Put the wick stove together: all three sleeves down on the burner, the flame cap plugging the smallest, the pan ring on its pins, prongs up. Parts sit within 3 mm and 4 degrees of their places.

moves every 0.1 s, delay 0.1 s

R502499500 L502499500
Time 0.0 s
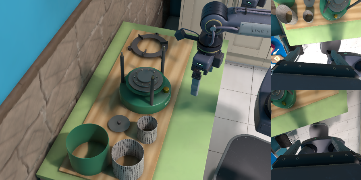C547 R601686508500600500550500587110e674625539 L552689435500600500550500587110e628629418

B499501496
R501500500 B497504486
B495509472
L501499500 B493513458
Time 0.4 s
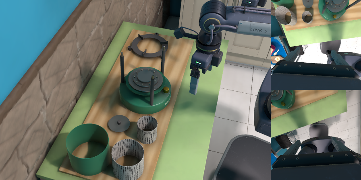C547 R602686509500600500552500585110e675625538 L551689437500600500552500585110e627629418

B490517446
R502499500 B489520436
B488523430
B487524426
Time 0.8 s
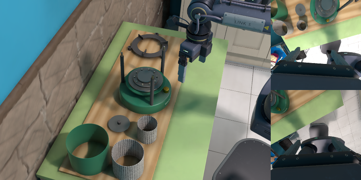C547 R608686512500600500566500575110e683625529 L545689450500600500566500576110e618629418

B487524425
B488523427
B488521432
B489519438
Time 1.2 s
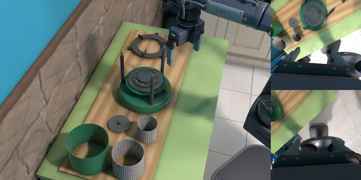C547 R615686514500600500581500559110e692625515 L540689467500600500580500560110e605629421

B491516449
B493513461
B495508475
B498503489
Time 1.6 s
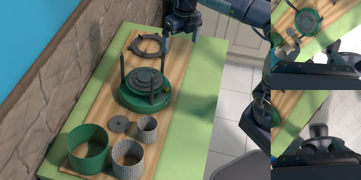C547 R619686515500600500588500548110e697625504 L539689478500600500588500548110e596629424

hold
hold
hold
hold
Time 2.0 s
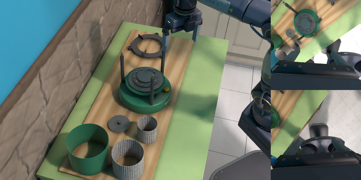C547 R620686515500600500588500547110e697625502 L539689480500600500588500547110e595629425

hold
hold
L498503495500500500460
L492509488500500500460
L486516480500500500460
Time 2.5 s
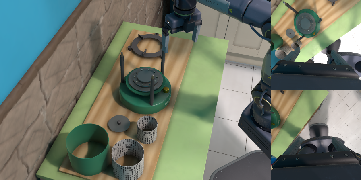C547 R620686515500600500588500547110e697625502 L538690479500600500588500547110e595629425

L481521474
L477526470500500501460
L476528468500500501460
L476529467500500500460
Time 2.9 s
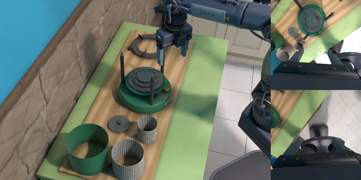C547 R620686515500600500588500547110e697625502 L530699469500600500588500547077e595629426

L476529467500500500467
L475530468
L475531468
L476531468
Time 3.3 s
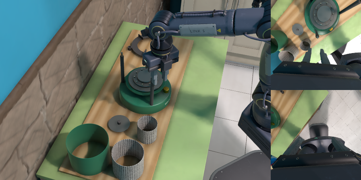C547 R620686515500600500588500547110e697625502 L519712455501600500588499547030e590629430

L477531469
L478532471
L479533473
L484531478
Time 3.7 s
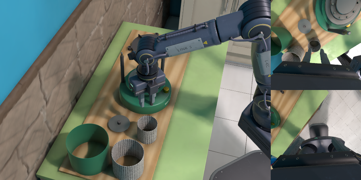C547 R620686515500600500588500547110e697625502 L509726442501600500588499547030e579633436

L489526484
L495519490
L498514495
L500508499
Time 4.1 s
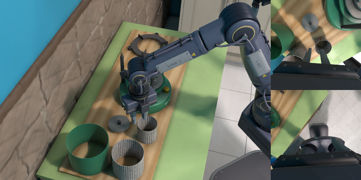C547 R620686515500600500588500547110e697625502 L503737435501600500588499547030e570638439

L500504500
hold
hold
L502499499
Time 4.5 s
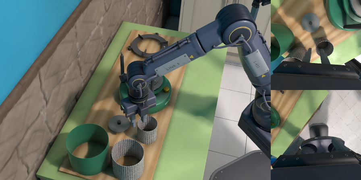C547 R620686515500600500588500547110e697625502 L503740435500600500588500547030e568639439

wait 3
L502498500
hold
L502498499
L502499499
hold
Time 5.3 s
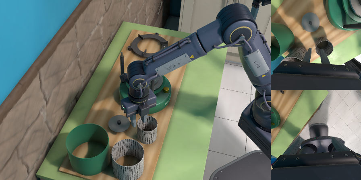C547 R620686515500600500588500547110e697625502 L503740435500600500588500547030e569638439

hold
L501507499
L502516499
L502521499
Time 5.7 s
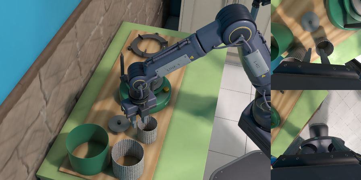C547 R620686515500600500588500547110e697625502 L503742434501600500588500547030e568639439

L501520500
L501516500
L501511500
L502505499
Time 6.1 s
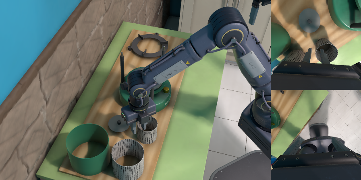C547 R620686515500600500588500547110e697625502 L503750434501600500588500547030e564642440

hold
hold
L501499500500500501470
hold
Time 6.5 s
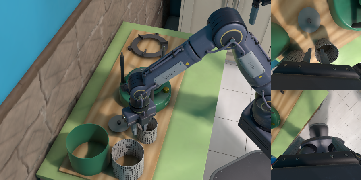C547 R620686515500600500588500547110e697625502 L503751434500600500588500547030e563642440

hold
hold
hold
hold
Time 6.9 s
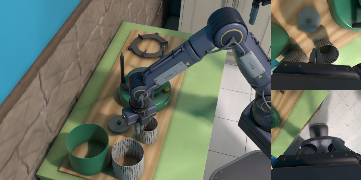C547 R620686515500600500588500547110e697625502 L503751434500600500588500547002e564642440

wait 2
L501491500
L501483500
L501476499
L501473499
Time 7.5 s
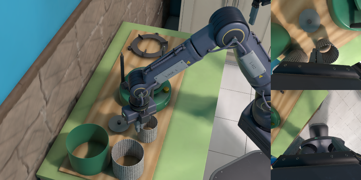C547 R620686515500600500588500547110e697625502 L503748434500600500588500547001e565641440

L501477500
L502484500
L502492499
L501496499
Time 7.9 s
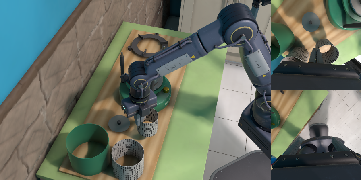C547 R620686515500600500588500547110e697625502 L503739434500600500588500547001e570638439

hold
hold
L502490500
L501479500
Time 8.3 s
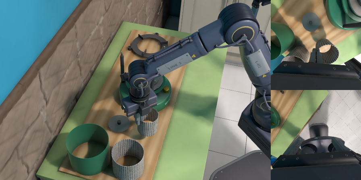C547 R620686515500600500588500547110e697625502 L503739434500600500588500547001e570638438

L501465501
L502455502
L501447504
L501445507
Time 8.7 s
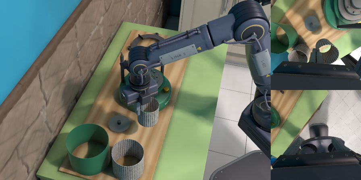C547 R620686515500600500588500547110e697625502 L503723435499600500588501547001e575635437

L501446513
L502448520
L501454529
L501461536
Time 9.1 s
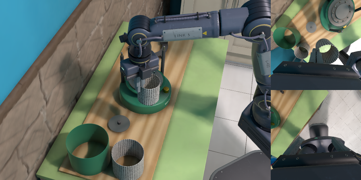C547 R620686515500600500588500547110e697625502 L503701442499600500588501547001e581632435

L501471545
L501482550
L501492555
L501501554
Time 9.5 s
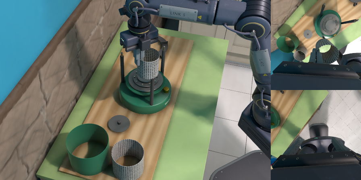C547 R620686515500600500588500547110e697625502 L503690461500600500588501547001e579633438

L501512550
L501523546
L501536534501500500500
L502544523
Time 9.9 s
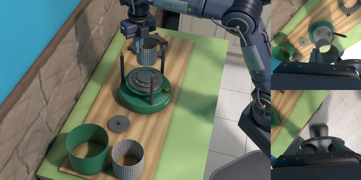C547 R620686515500600500588500547110e697625502 L503697482500600499588500547001e574635446

L502544512
L502540506
L501530501
L501518500
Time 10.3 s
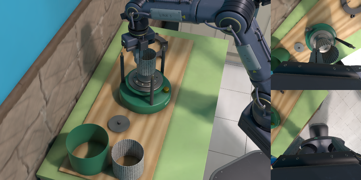C547 R620686515500600500588500547110e697625502 L503716487500600500588500547001e570638450

L502509499
L502504499
L501501499
hold
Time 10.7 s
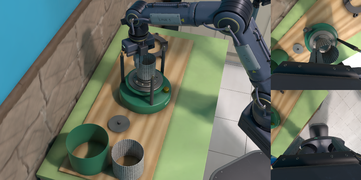C547 R620686515500600500588500547110e697625502 L503720487500600500588500547001e569638451

L501499500
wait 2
L501501500
L501504500
L501506500
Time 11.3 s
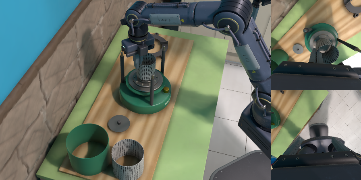C547 R620686515500600500588500547110e697625502 L503721487500600500588500547001e569639451

L501506499
L502505499
L502504500
L501503500
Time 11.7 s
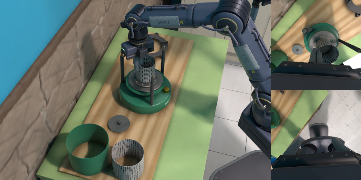C547 R620686515500600500588500547110e697625502 L502724487500600500588500547001e568639452

L501502500
hold
hold
L502500500500500500514
hold
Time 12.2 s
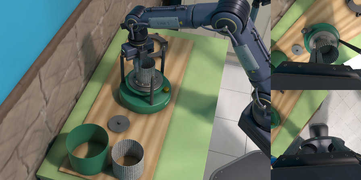C547 R620686515500600500588500547110e697625502 L502725487500600500588500547001e568640452

hold
hold
hold
hold
L501489499
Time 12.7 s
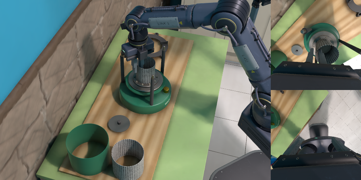C547 R620686515500600500588500547110e697625502 L503725487500600500588500547015e568640452

L501479498500500500515
L502470494
L502465488
L502466473
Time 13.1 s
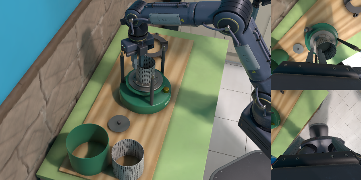C547 R620686515500600500588500547110e697625502 L503718486500600500588500547015e570638450

L502472458
L503485448
L504498444
L503508446
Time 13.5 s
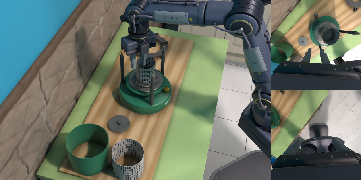C547 R620686515500600500588500547110e697625502 L503707471500600500588500547030e575634442

L503514446
L503517446
L504519447
L504520448
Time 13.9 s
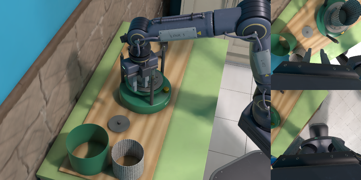C547 R620686515500600500588500547110e697625502 L504713448500600500588500547030e579633437

L503520449
L503521448
L503523452
L503524459
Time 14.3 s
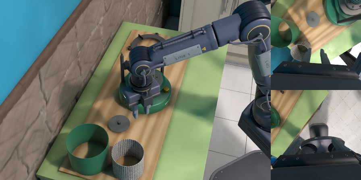C547 R620686515500600500588500547110e697625502 L505722426500600500588500547030e577634435

L502524467
L502520479
L502516489
L502509497
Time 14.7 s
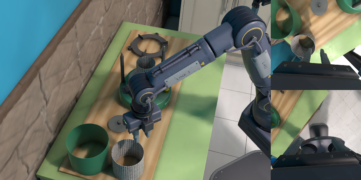C547 R620686515500600500588500547110e697625502 L505732412500600500588500547030e571637434

L501504499
L501501499
hold
hold
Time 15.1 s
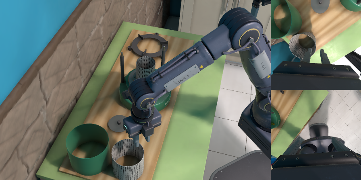C547 R620686515500600500588500547110e697625502 L505735411500600500588500547030e570638434

hold
L501507500
L501516500
L501521500
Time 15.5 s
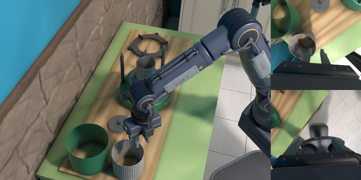C547 R620686515500600500588500547110e697625502 L506737411500600500588500547030e570638434

L501520500
L501516500
L501511500
L501505500
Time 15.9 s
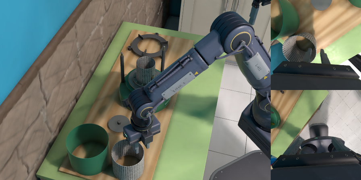C547 R620686515500600500588500547110e697625502 L505745411500600500588500547030e566641434

hold
hold
L501499499500500500470
hold
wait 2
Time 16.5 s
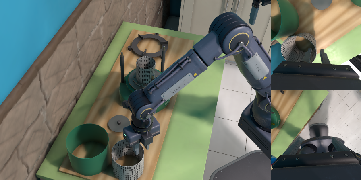C547 R620686515500600500588500547110e697625502 L505746411500600500588500547028e565642434

hold
hold
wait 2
L501491500
L501483500
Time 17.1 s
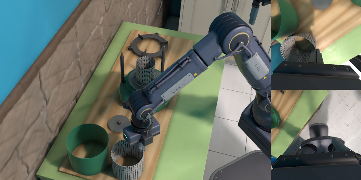C547 R620686515500600500588500547110e697625502 L505746411500600500588500547001e565642434

L501475500
L502472500
L502477500
L501484499
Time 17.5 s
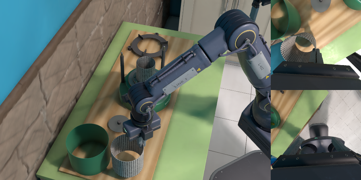C547 R620686515500600500588500547110e697625502 L505738411500600500588500547001e569639434

L501492499
hold
hold
hold
L501489500
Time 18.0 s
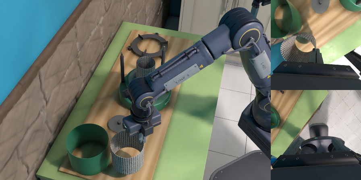C547 R620686515500600500588500547110e697625502 L505734411501600500588500547001e570638434

L501479500500500501500
L502465502
L503455505
L504449513
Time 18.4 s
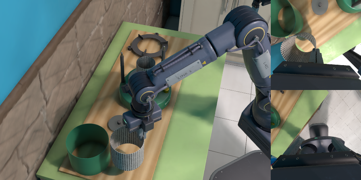C547 R620686515500600500588500547110e697625502 L505726411500600500588500547001e574636433

L505451521
L507455531
L509461538
L510468545
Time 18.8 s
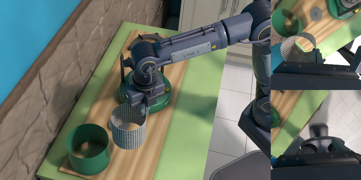C547 R620686515500600500588500547110e697625502 L507706419500600500588500547001e583631432

L510474549
L511478551
L511480551
L512482552
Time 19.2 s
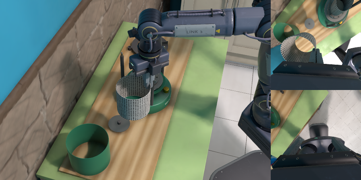C547 R620686515500600500588500547110e697625502 L511695439500600500588500547001e589630430

L512484552
L512487554
L511491554
L512494555
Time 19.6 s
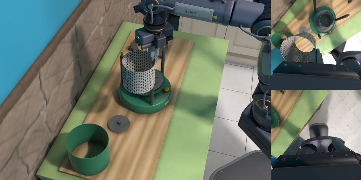C547 R620686515500600500588500547110e697625502 L515688462500600500588500547001e588630432

L512497555
L512501551
L511505547
L509512536
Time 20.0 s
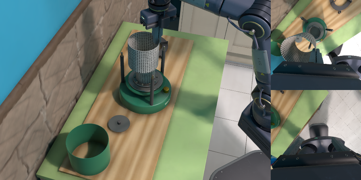C547 R620686515500600500588500547110e697625502 L519687485500600500588500547001e582631438

L506520523
L504534512
L503544506
L502545502
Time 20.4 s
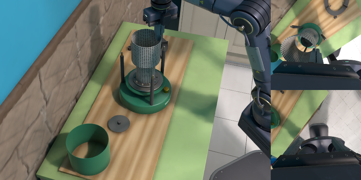C547 R620686515500600500588500547110e697625502 L522697496500600500588500547001e579633443

L502539501
L501528500
L501519500
L501510499
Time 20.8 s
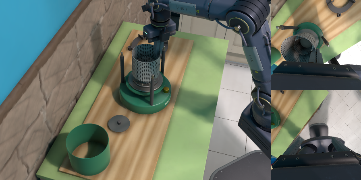C547 R620686515500600500588500547110e697625502 L522714497500600500588500547001e576634445

L502504499
hold
L501499500
hold
hold
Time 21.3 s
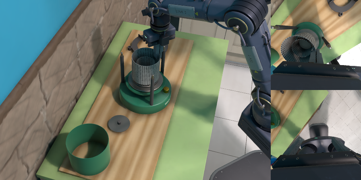C547 R620686515500600500588500547110e697625502 L522717497500600500588500547001e576634445

L502501499
L502503499
L502505499
L502506499
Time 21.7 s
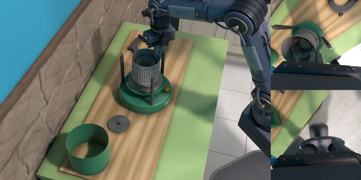C547 R620686515500600500588500547110e697625502 L522719497500600500588500547001e576634445

L502506500
L501504500
L501502500
L501501499
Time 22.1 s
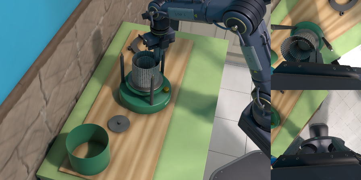C547 R620686515500600500588500547110e697625502 L522721497500600500588500547001e575635446

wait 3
L502499500500500500510
L502499500500500500508
hold
hold
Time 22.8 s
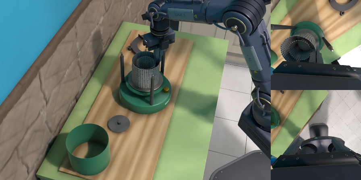C547 R620686515500600500588500547110e697625502 L522722497500600500588500547001e575635446

hold
hold
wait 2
L501490499
L501480499500500500521
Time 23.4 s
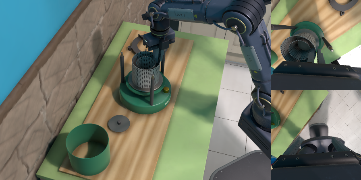C547 R620686515500600500588500547110e697625502 L522722497500600500588500547009e575635446

L499474496
L496473489
L487475476500501501500
L480480463500502501500
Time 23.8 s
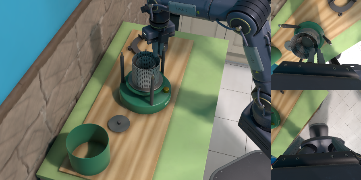C547 R620686515500600500588500547110e697625502 L520711494500600500588500547013e577634444

L475486455500503500500
L473490452500504500500
L473495452500504500500
L473499451499504500500
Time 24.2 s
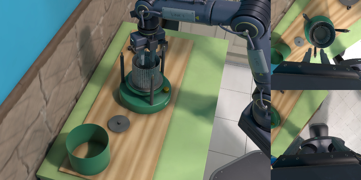C547 R620686515500600500588500547110e697625502 L509706475500600501591500542030e578633440

L473505451499504500500
L473509452500504500500
L474513453500504501500
L475516454500504501500
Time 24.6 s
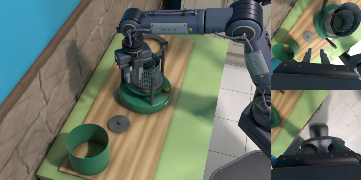C547 R620686515500600500588500547110e697625502 L497709455501600500593499537030e573636439

L475519454500504501500
L475520455500503500500
L475522455500503500500
L477524457500503501500
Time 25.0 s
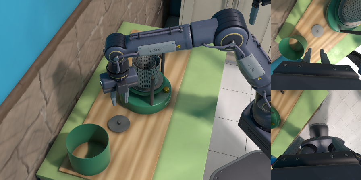C547 R620686515500600500588500547110e697625502 L486717436501600500595499532030e564642438

L480525462499502501500
L485524472499501501500
L490520482500501501500
L495515490
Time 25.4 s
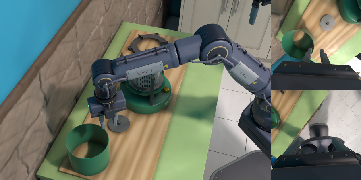C547 R620686515500600500588500547110e697625502 L478728421500600500596500529030e554651435

L499510496
L501505499
hold
hold
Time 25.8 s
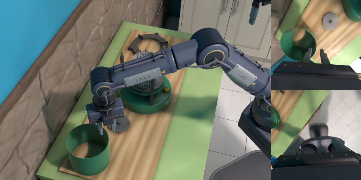C547 R620686515500600500588500547110e698625502 L477732420500600500596500529030e552654434

hold
L501508500
L501516500
L502522500
L502521499
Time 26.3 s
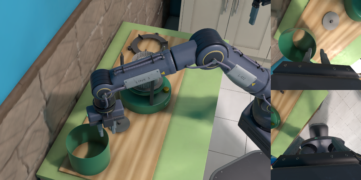C547 R620686515500600500588500547110e697625502 L477736420500600500596500529030e551655434

L501517499
L501511500
L501505500
hold
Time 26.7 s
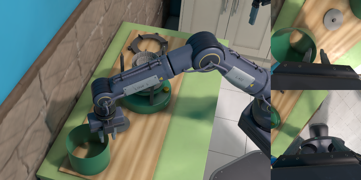C547 R620686515500600500588500547110e697625502 L477744420500600500596500529030e549657434

hold
L501498500500500500470
hold
hold
hold
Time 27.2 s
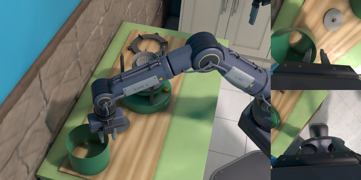C547 R620686515500600500588500547110e697625502 L477744420500600500596500529023e549658434

hold
hold
hold
hold
L502491499
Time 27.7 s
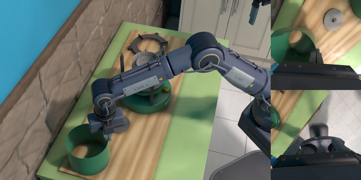C547 R620686515500600500588500547110e697625502 L477744420500600500596500529001e549658434

L502483499
L501475500
L501472500
L501476500
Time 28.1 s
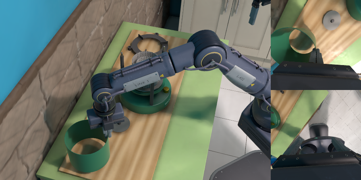C547 R620686515500600500588500547110e697625502 L477737420500600500596500529001e550656434

L501482499
hold
L501496499
hold
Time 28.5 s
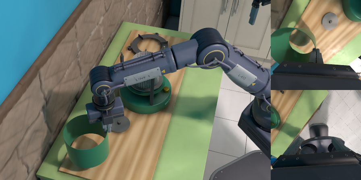C547 R620686515500600500588500547110e697625502 L477731420500600500596500529001e552654434

hold
L503490503
L506481507
L512472516
L518467524
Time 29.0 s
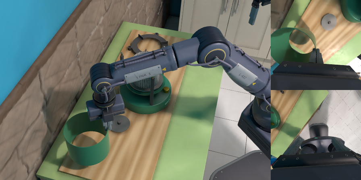C547 R620686515500600500588500547110e697625502 L478728421500600500596500529001e553652434

L523464531
L525465533
L525465536
L525466536
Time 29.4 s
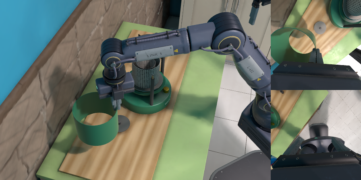C547 R620686515500600500588500547110e697625502 L486714434500600500596500529001e564642437

L526465537
L526466536
L526465537
L526467537
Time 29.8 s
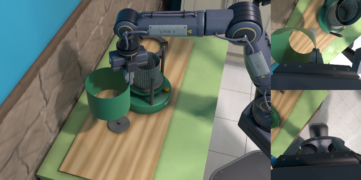C547 R620686515500600500588500547110e697625502 L496700449500600500596500529001e574636437

L527469538
L528473539
L529477542
L530482542
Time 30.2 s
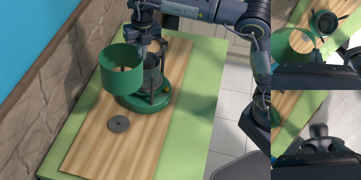C547 R620686515500600500588500547110e697625502 L507688465500600500596500529001e580632437

L531489543
L531495544
L530502542
L526510537
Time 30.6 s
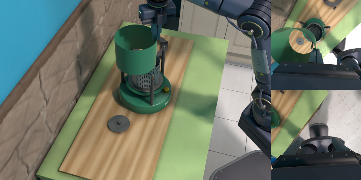C547 R620686515500600500588500547110e697625502 L519683484500600500596500529001e582631437

L518521524500500501500
L511531513
L505541505
L503548502
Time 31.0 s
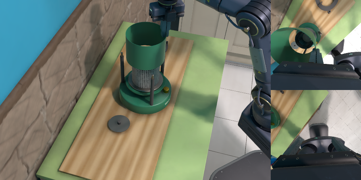C547 R620686515500600500588500547110e697625502 L527692495499600500596501529001e582631439

L502546501
L501537500
L501527499
L502518499
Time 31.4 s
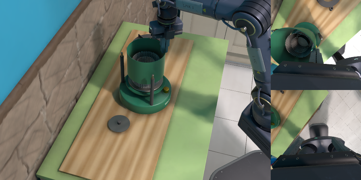C547 R620686515500600500588500547110e697625502 L527711496500600500596500529001e580632441

L502508499
L501504499
hold
L501499500
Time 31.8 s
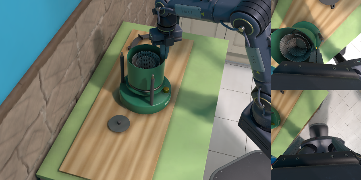C547 R620686515500600500588500547110e697625502 L527717496500600500596500529001e579633442

hold
hold
L502500500
L502503500
L501505500
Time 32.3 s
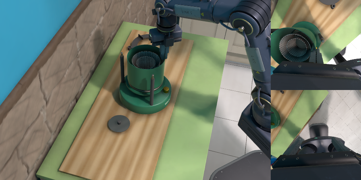C547 R620686515500600500588500547110e697625502 L527717496500600500596500529001e579633442

L501505500
L501505500
L501504499
L501502499
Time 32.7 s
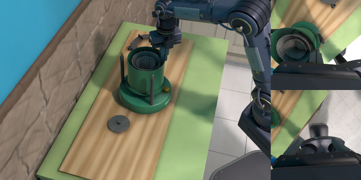C547 R620686515500600500588500547110e697625502 L527720496500600500596500529001e578633443

L502501499
hold
hold
L501499500
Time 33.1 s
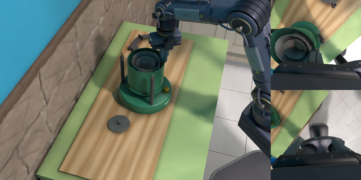C547 R620686515500600500588500547110e697625502 L527721496500600500596500529001e578633443

hold
L501500500500500500510
L501500500500500500508
hold
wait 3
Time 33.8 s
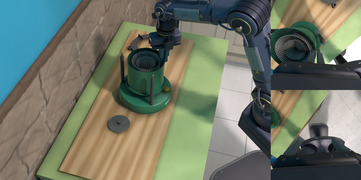C547 R620686515500600500588500547110e697625502 L527722496500600500596500529008e577633443

hold
hold
L502490499
L501481499500501500532
L499474497
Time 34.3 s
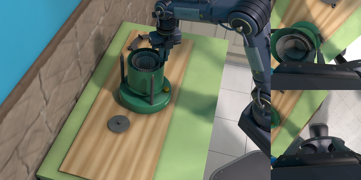C547 R620686515500600500588500547110e697625502 L527719496500600500596500529008e578633443

L495473493500501500500
L486476483500503500500
L475479473500506500500
L468483466500508500500
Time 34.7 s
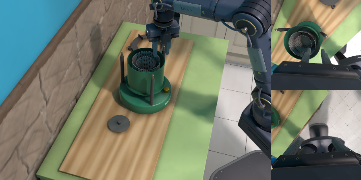C547 R620686515500600500588500547110e697625502 L523709491500600500597500525040e580632440

L465488463499509500500
L465495462499511500500
L465503462500512500500
L467513464500511501500
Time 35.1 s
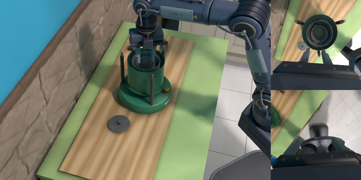C547 R620686515500600500588500547110e697625502 L507705476500600500599500511040e577634440

L470522467500510501500
L473531470500509501500
L476537474500507500500
L480542477500505500500
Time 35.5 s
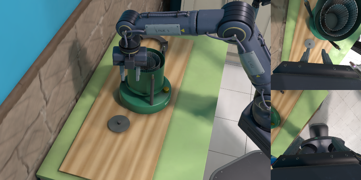C547 R620686515500600500588500547110e697625502 L494716462500600500600500496040e569638441

L483544481500504501500
L485547483500503501500e478519497
L488546486500503501500
L491543489
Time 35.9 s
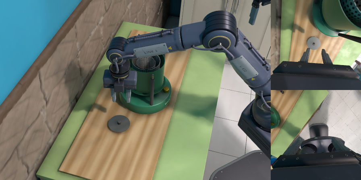C547 R620686515500600500588500547110e697625502 L487736455500600500600500491040e559646442

L495536494
L499526497
L501516498
L501508499
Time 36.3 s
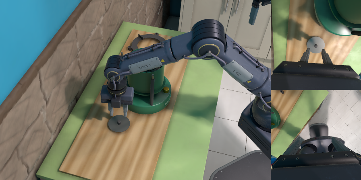C547 R620686515500600500588500547110e697625502 L484750452500600500599500490040e553653441

L501504500
L501501500
hold
hold
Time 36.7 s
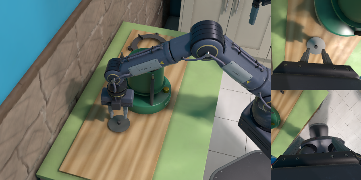C547 R620686515500600500588500547110e697625502 L484752452500600500599500490040e552654442

L501506500
L501514500
L501519499
L501518499
L502514499
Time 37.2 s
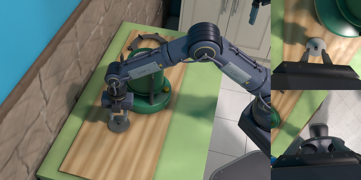C547 R620686515500600500588500547110e697625502 L484757452500600500599500490040e550656442

L502509500
L501504500
hold
L501499499
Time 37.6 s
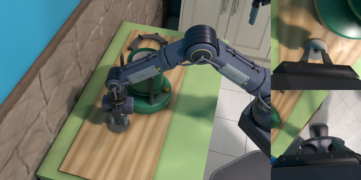C547 R620686515500600500588500547110e697625502 L484762452500600500599500490040e548658442

L502499499500501500460
hold
L501498500500500500500
hold
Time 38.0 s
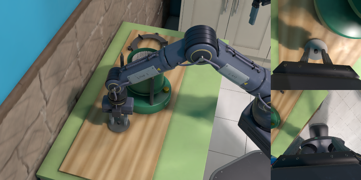C547 R620686515500600500588500547110e697625502 L484762452500600500599500489040e548658442

hold
hold
hold
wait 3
L501492500
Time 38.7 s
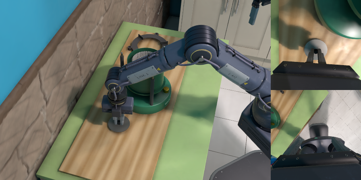C547 R620686515500600500588500547110e697625502 L484762452500600500599500489012e548658442

L501484500
L501475499
L502472499
L501476500
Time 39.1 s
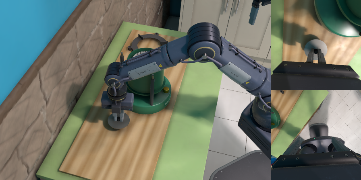C547 R620686515500600500588500547110e697625502 L484755452500600500599500489012e550656442

L501484500
L501491500
hold
hold
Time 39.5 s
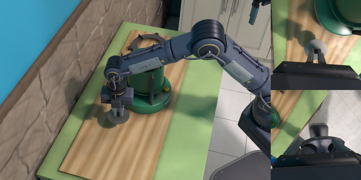C547 R620686515500600500588500547110e697625502 L484750452500600500599500489012e552653441

hold
L502490500
L502480500
L502465500
L502455501
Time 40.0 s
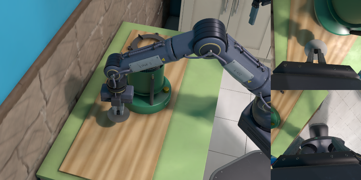C547 R620686515500600500588500547110e697625502 L484746452500600500599500489012e554651441

L504449504
L507447508
L511448513
L514451519
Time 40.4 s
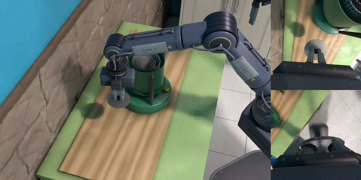C547 R620686515500600500588500547110e697625502 L486726454500600500599500489012e560645440

L520456527
L524464534
L528476539
L530485542
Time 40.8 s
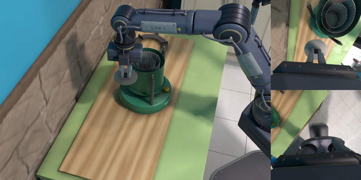C547 R620686515500600500588500547110e697625502 L493708465500600500599500489012e568639441

L531494543
L531500544
L525509535
L520516527
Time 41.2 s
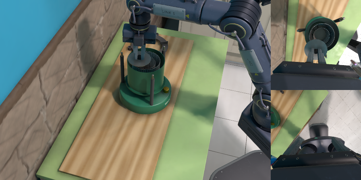C547 R620686515500600500588500547110e697625502 L505705483500600500599500489012e572636443

L512518515
L506515506
L502510501
L501505500
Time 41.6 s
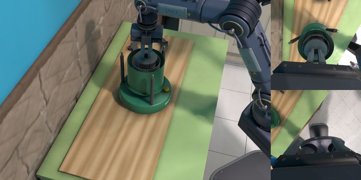C547 R620686515500600500588500547110e697625502 L510712491500600500599500489012e572636445

hold
L502499499
hold
hold
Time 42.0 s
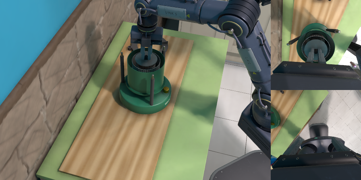C547 R620686515500600500588500547110e697625502 L511714491500600500599500489012e572636445

L501501500
L501504499
L501506499
L502506499
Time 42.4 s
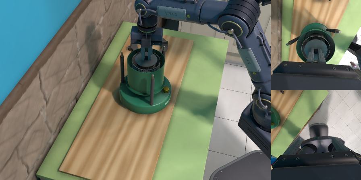C547 R620686515500600500588500547110e697625502 L510715491500600500599500489012e572637445

L502505500
L501504500
L501503499
L501502499
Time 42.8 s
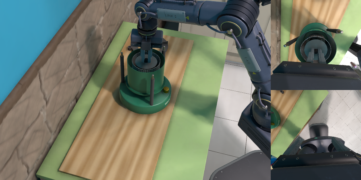C547 R620686515500600500588500547110e697625502 L510717491500600500599500489012e571637446

hold
hold
hold
L502500499500500500516
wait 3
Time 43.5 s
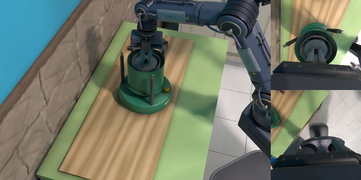C547 R620686515500600500588500547110e697625502 L510718491500600500599500489017e571637446

L501499500
hold
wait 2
L502490499
L502481500500500500524
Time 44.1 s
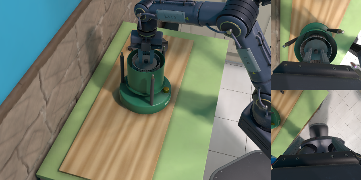C547 R620686515500600500588500547110e697625502 L510718491500600500599500489028e571637446

L503474504
L505472510500501500500
L509477524500503501500
L514485537500505500500
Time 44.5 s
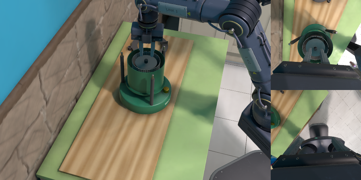C547 R620686515500600500588500547110e697625502 L511709493500600500599500489034e572636446

L518493547500506500500
L518500549500507500500
L519510550500508500500
L518518548500508500500
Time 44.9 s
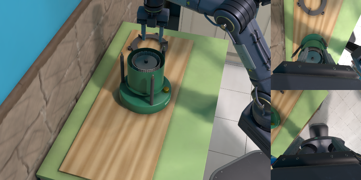C547 R620686515500600500588500547110e697625502 L517705511500600500598500480052e570638454

L517525544500508501500
L516529541501508501500
L515533540501507500500
L514534539500506500500
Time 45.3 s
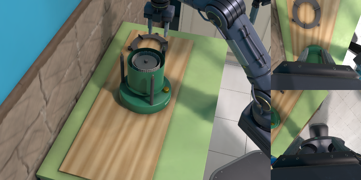C547 R620686515500600500588500547110e697625502 L524716531500600500595500469052e567644466

L514536538500506500500
L514536538501506500500
L514537536501505500500
L514538535501505500500
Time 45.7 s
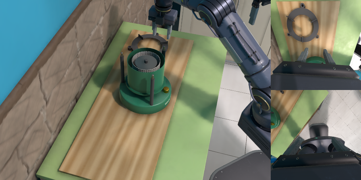C547 R620686515500600500588500547110e697625502 L529731547500600499592500460052e564653480

L511535528500504501500
L508532521
L505524513501501500500
L503516506501501500500
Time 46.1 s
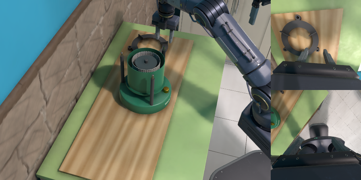C547 R620686515500600500588500547110e697625502 L534747560500600499590500455052e564663492

L501509501
L502505500
hold
hold
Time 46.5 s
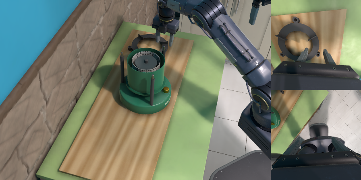C547 R620686515500600500588500547110e697625502 L534752562500600500589500455052e563666494

hold
L501507499
L500516500
L500521500
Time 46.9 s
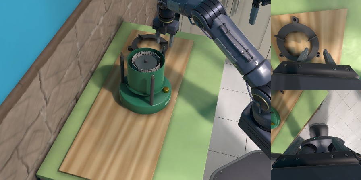C547 R620686515500600500588500547110e697625502 L534754562500600500589500455052e563666494

L501521499
L501517499
L501511499
hold
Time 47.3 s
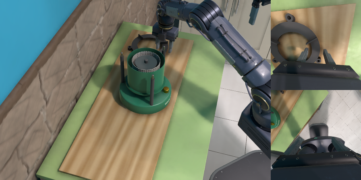C547 R620686515500600500588500547110e697625502 L534763562500600500589500455052e562670496

L501501499
hold
L501499499500500500460
L501499499500500500460
L501499500500500500460
hold
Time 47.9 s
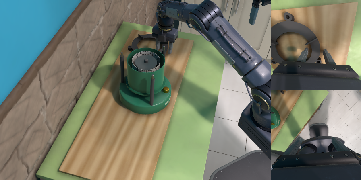C547 R620686515500600500588500547110e697625502 L534764562500600500589500455052e561671496

L501499500500500500460
L501498499500500500469
hold
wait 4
L501492500
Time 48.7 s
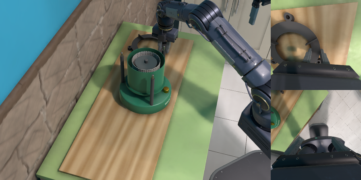C547 R620686515500600500588500547110e697625502 L534764562500600500589500455028e561671496

L501483500
L501474500
L501471500
L501475500
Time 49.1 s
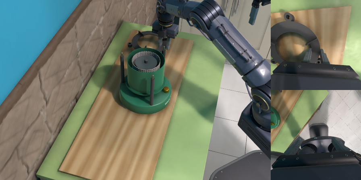C547 R620686515500600500588500547110e697625502 L534757561501600499589499455028e562669495

L501483500
L501491500
hold
hold
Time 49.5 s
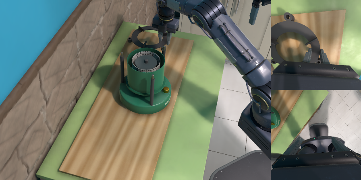C547 R620686515500600500588500547110e697625502 L534751562501600499589499455028e563666494

L500490498501500502500
L500481494
L499470487501501501500
L498463480500502500500
L497458473500503501500
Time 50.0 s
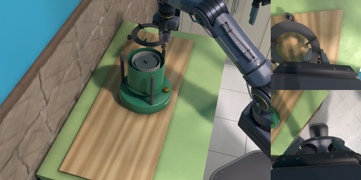C547 R620686515500600500588500547110e697625502 L534745559500600500589500454028e564661490

L497457469500504501500
L496457467500504501500
L496457467500504501500
L496457466500505501500
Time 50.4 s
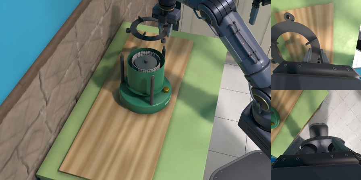C547 R620686515500600500588500547110e697625502 L532728547500600500586500450028e565650478

L496458466500505500500
L496460464500506500500
L495464462500506501500
L495473458500507501500
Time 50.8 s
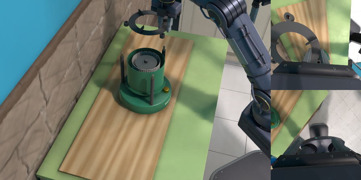C547 R620686515500600500588500547110e697625502 L530710532500600500582500443028e569642464

L494481453500508501500
L494489448500509501500
L493495448501509501500
L493498447501508500500
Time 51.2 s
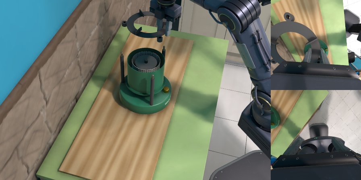C547 R620686515500600500588500547110e697625502 L527702513500600500575500434028e574636450

L493498448500508500500
L493498448500507501500
L494500451500506501500
L495505457500505501500
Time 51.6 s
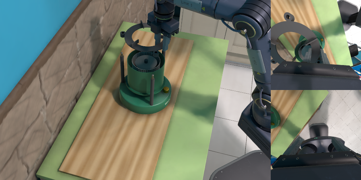C547 R620686515500600500588500547110e697625502 L524703491500600500566500425028e581632438

L497509468500503501500
L498511482
L500511492
L501508499
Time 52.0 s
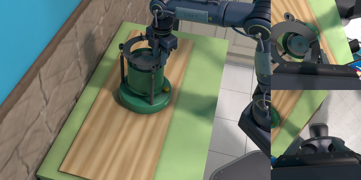C547 R620686515500600500588500547110e697625502 L522707477500600500562500422028e585631433

L502504500
hold
hold
hold
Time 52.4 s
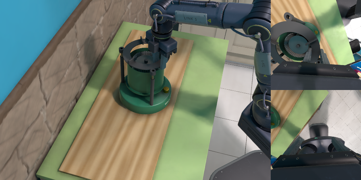C547 R620686515500600500588500547110e697625502 L522709476500600500562500422028e585631433

L501499500
L501501500
L501504500
L502504500
L502505499
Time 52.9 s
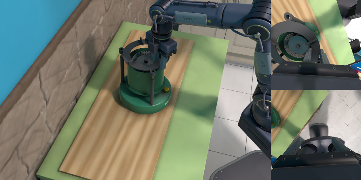C547 R620686515500600500588500547110e697625502 L522711477500600500562500422028e584631434

L502506499
L501507500
L501506500
L501504500
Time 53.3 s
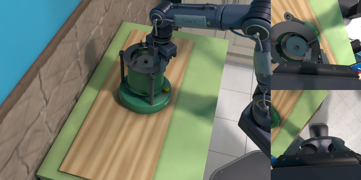C547 R620686515500600500588500547110e697625502 L522714477500600500562500422028e584631434

hold
L502499500
L501499500501501500500
hold
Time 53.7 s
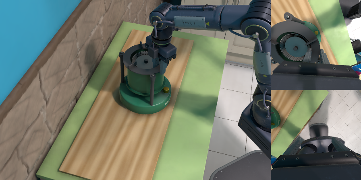C547 R620686515500600500588500547110e697625502 L522716477500600500562500422028e583631434

hold
L502500500500500500512
hold
hold
hold
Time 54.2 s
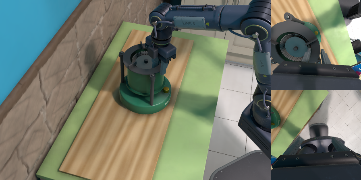C547 R620686515500600500588500547110e697625502 L522716477500600500562500421039e583631434

hold
hold
L501491499
L502482499
L504470499
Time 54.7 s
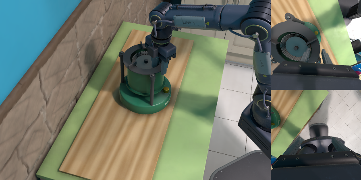C547 R620686515500600500588500547110e697625502 L522714477500600500562500421040e583631434

L508463497
L518467493
L529476489
L540486486
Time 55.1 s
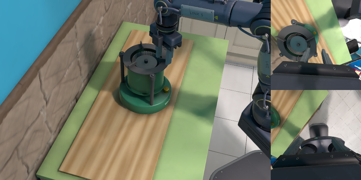C547 R620686515500600500588500547110e697625502 L527701475500600500562500421040e589630431

L545494484
L542499485
L536500487
L526500491
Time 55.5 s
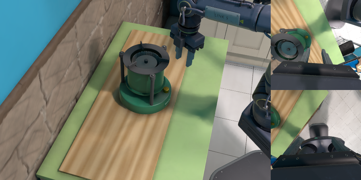C547 R620686515500600500588500547110e697625502 L544698469500600501562501421040e603628421

L516499494e514500495
L510499497
L506499498
L503499499
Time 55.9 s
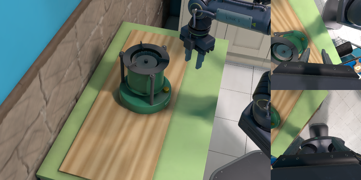C547 R620686515500600500588500547110e697625502 L550698467500600500562500421040e610628417

hold
hold
hold
hold
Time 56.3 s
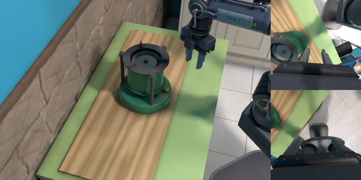C547 R620686515500600500588500547110e697625502 L550698466500600500562500421040e610628417

hold
hold
hold
hold
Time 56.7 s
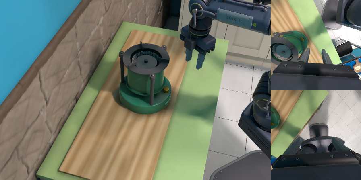C547 R620686515500600500588500547110e697625502 L550698466500600500562500421040e610628417

done
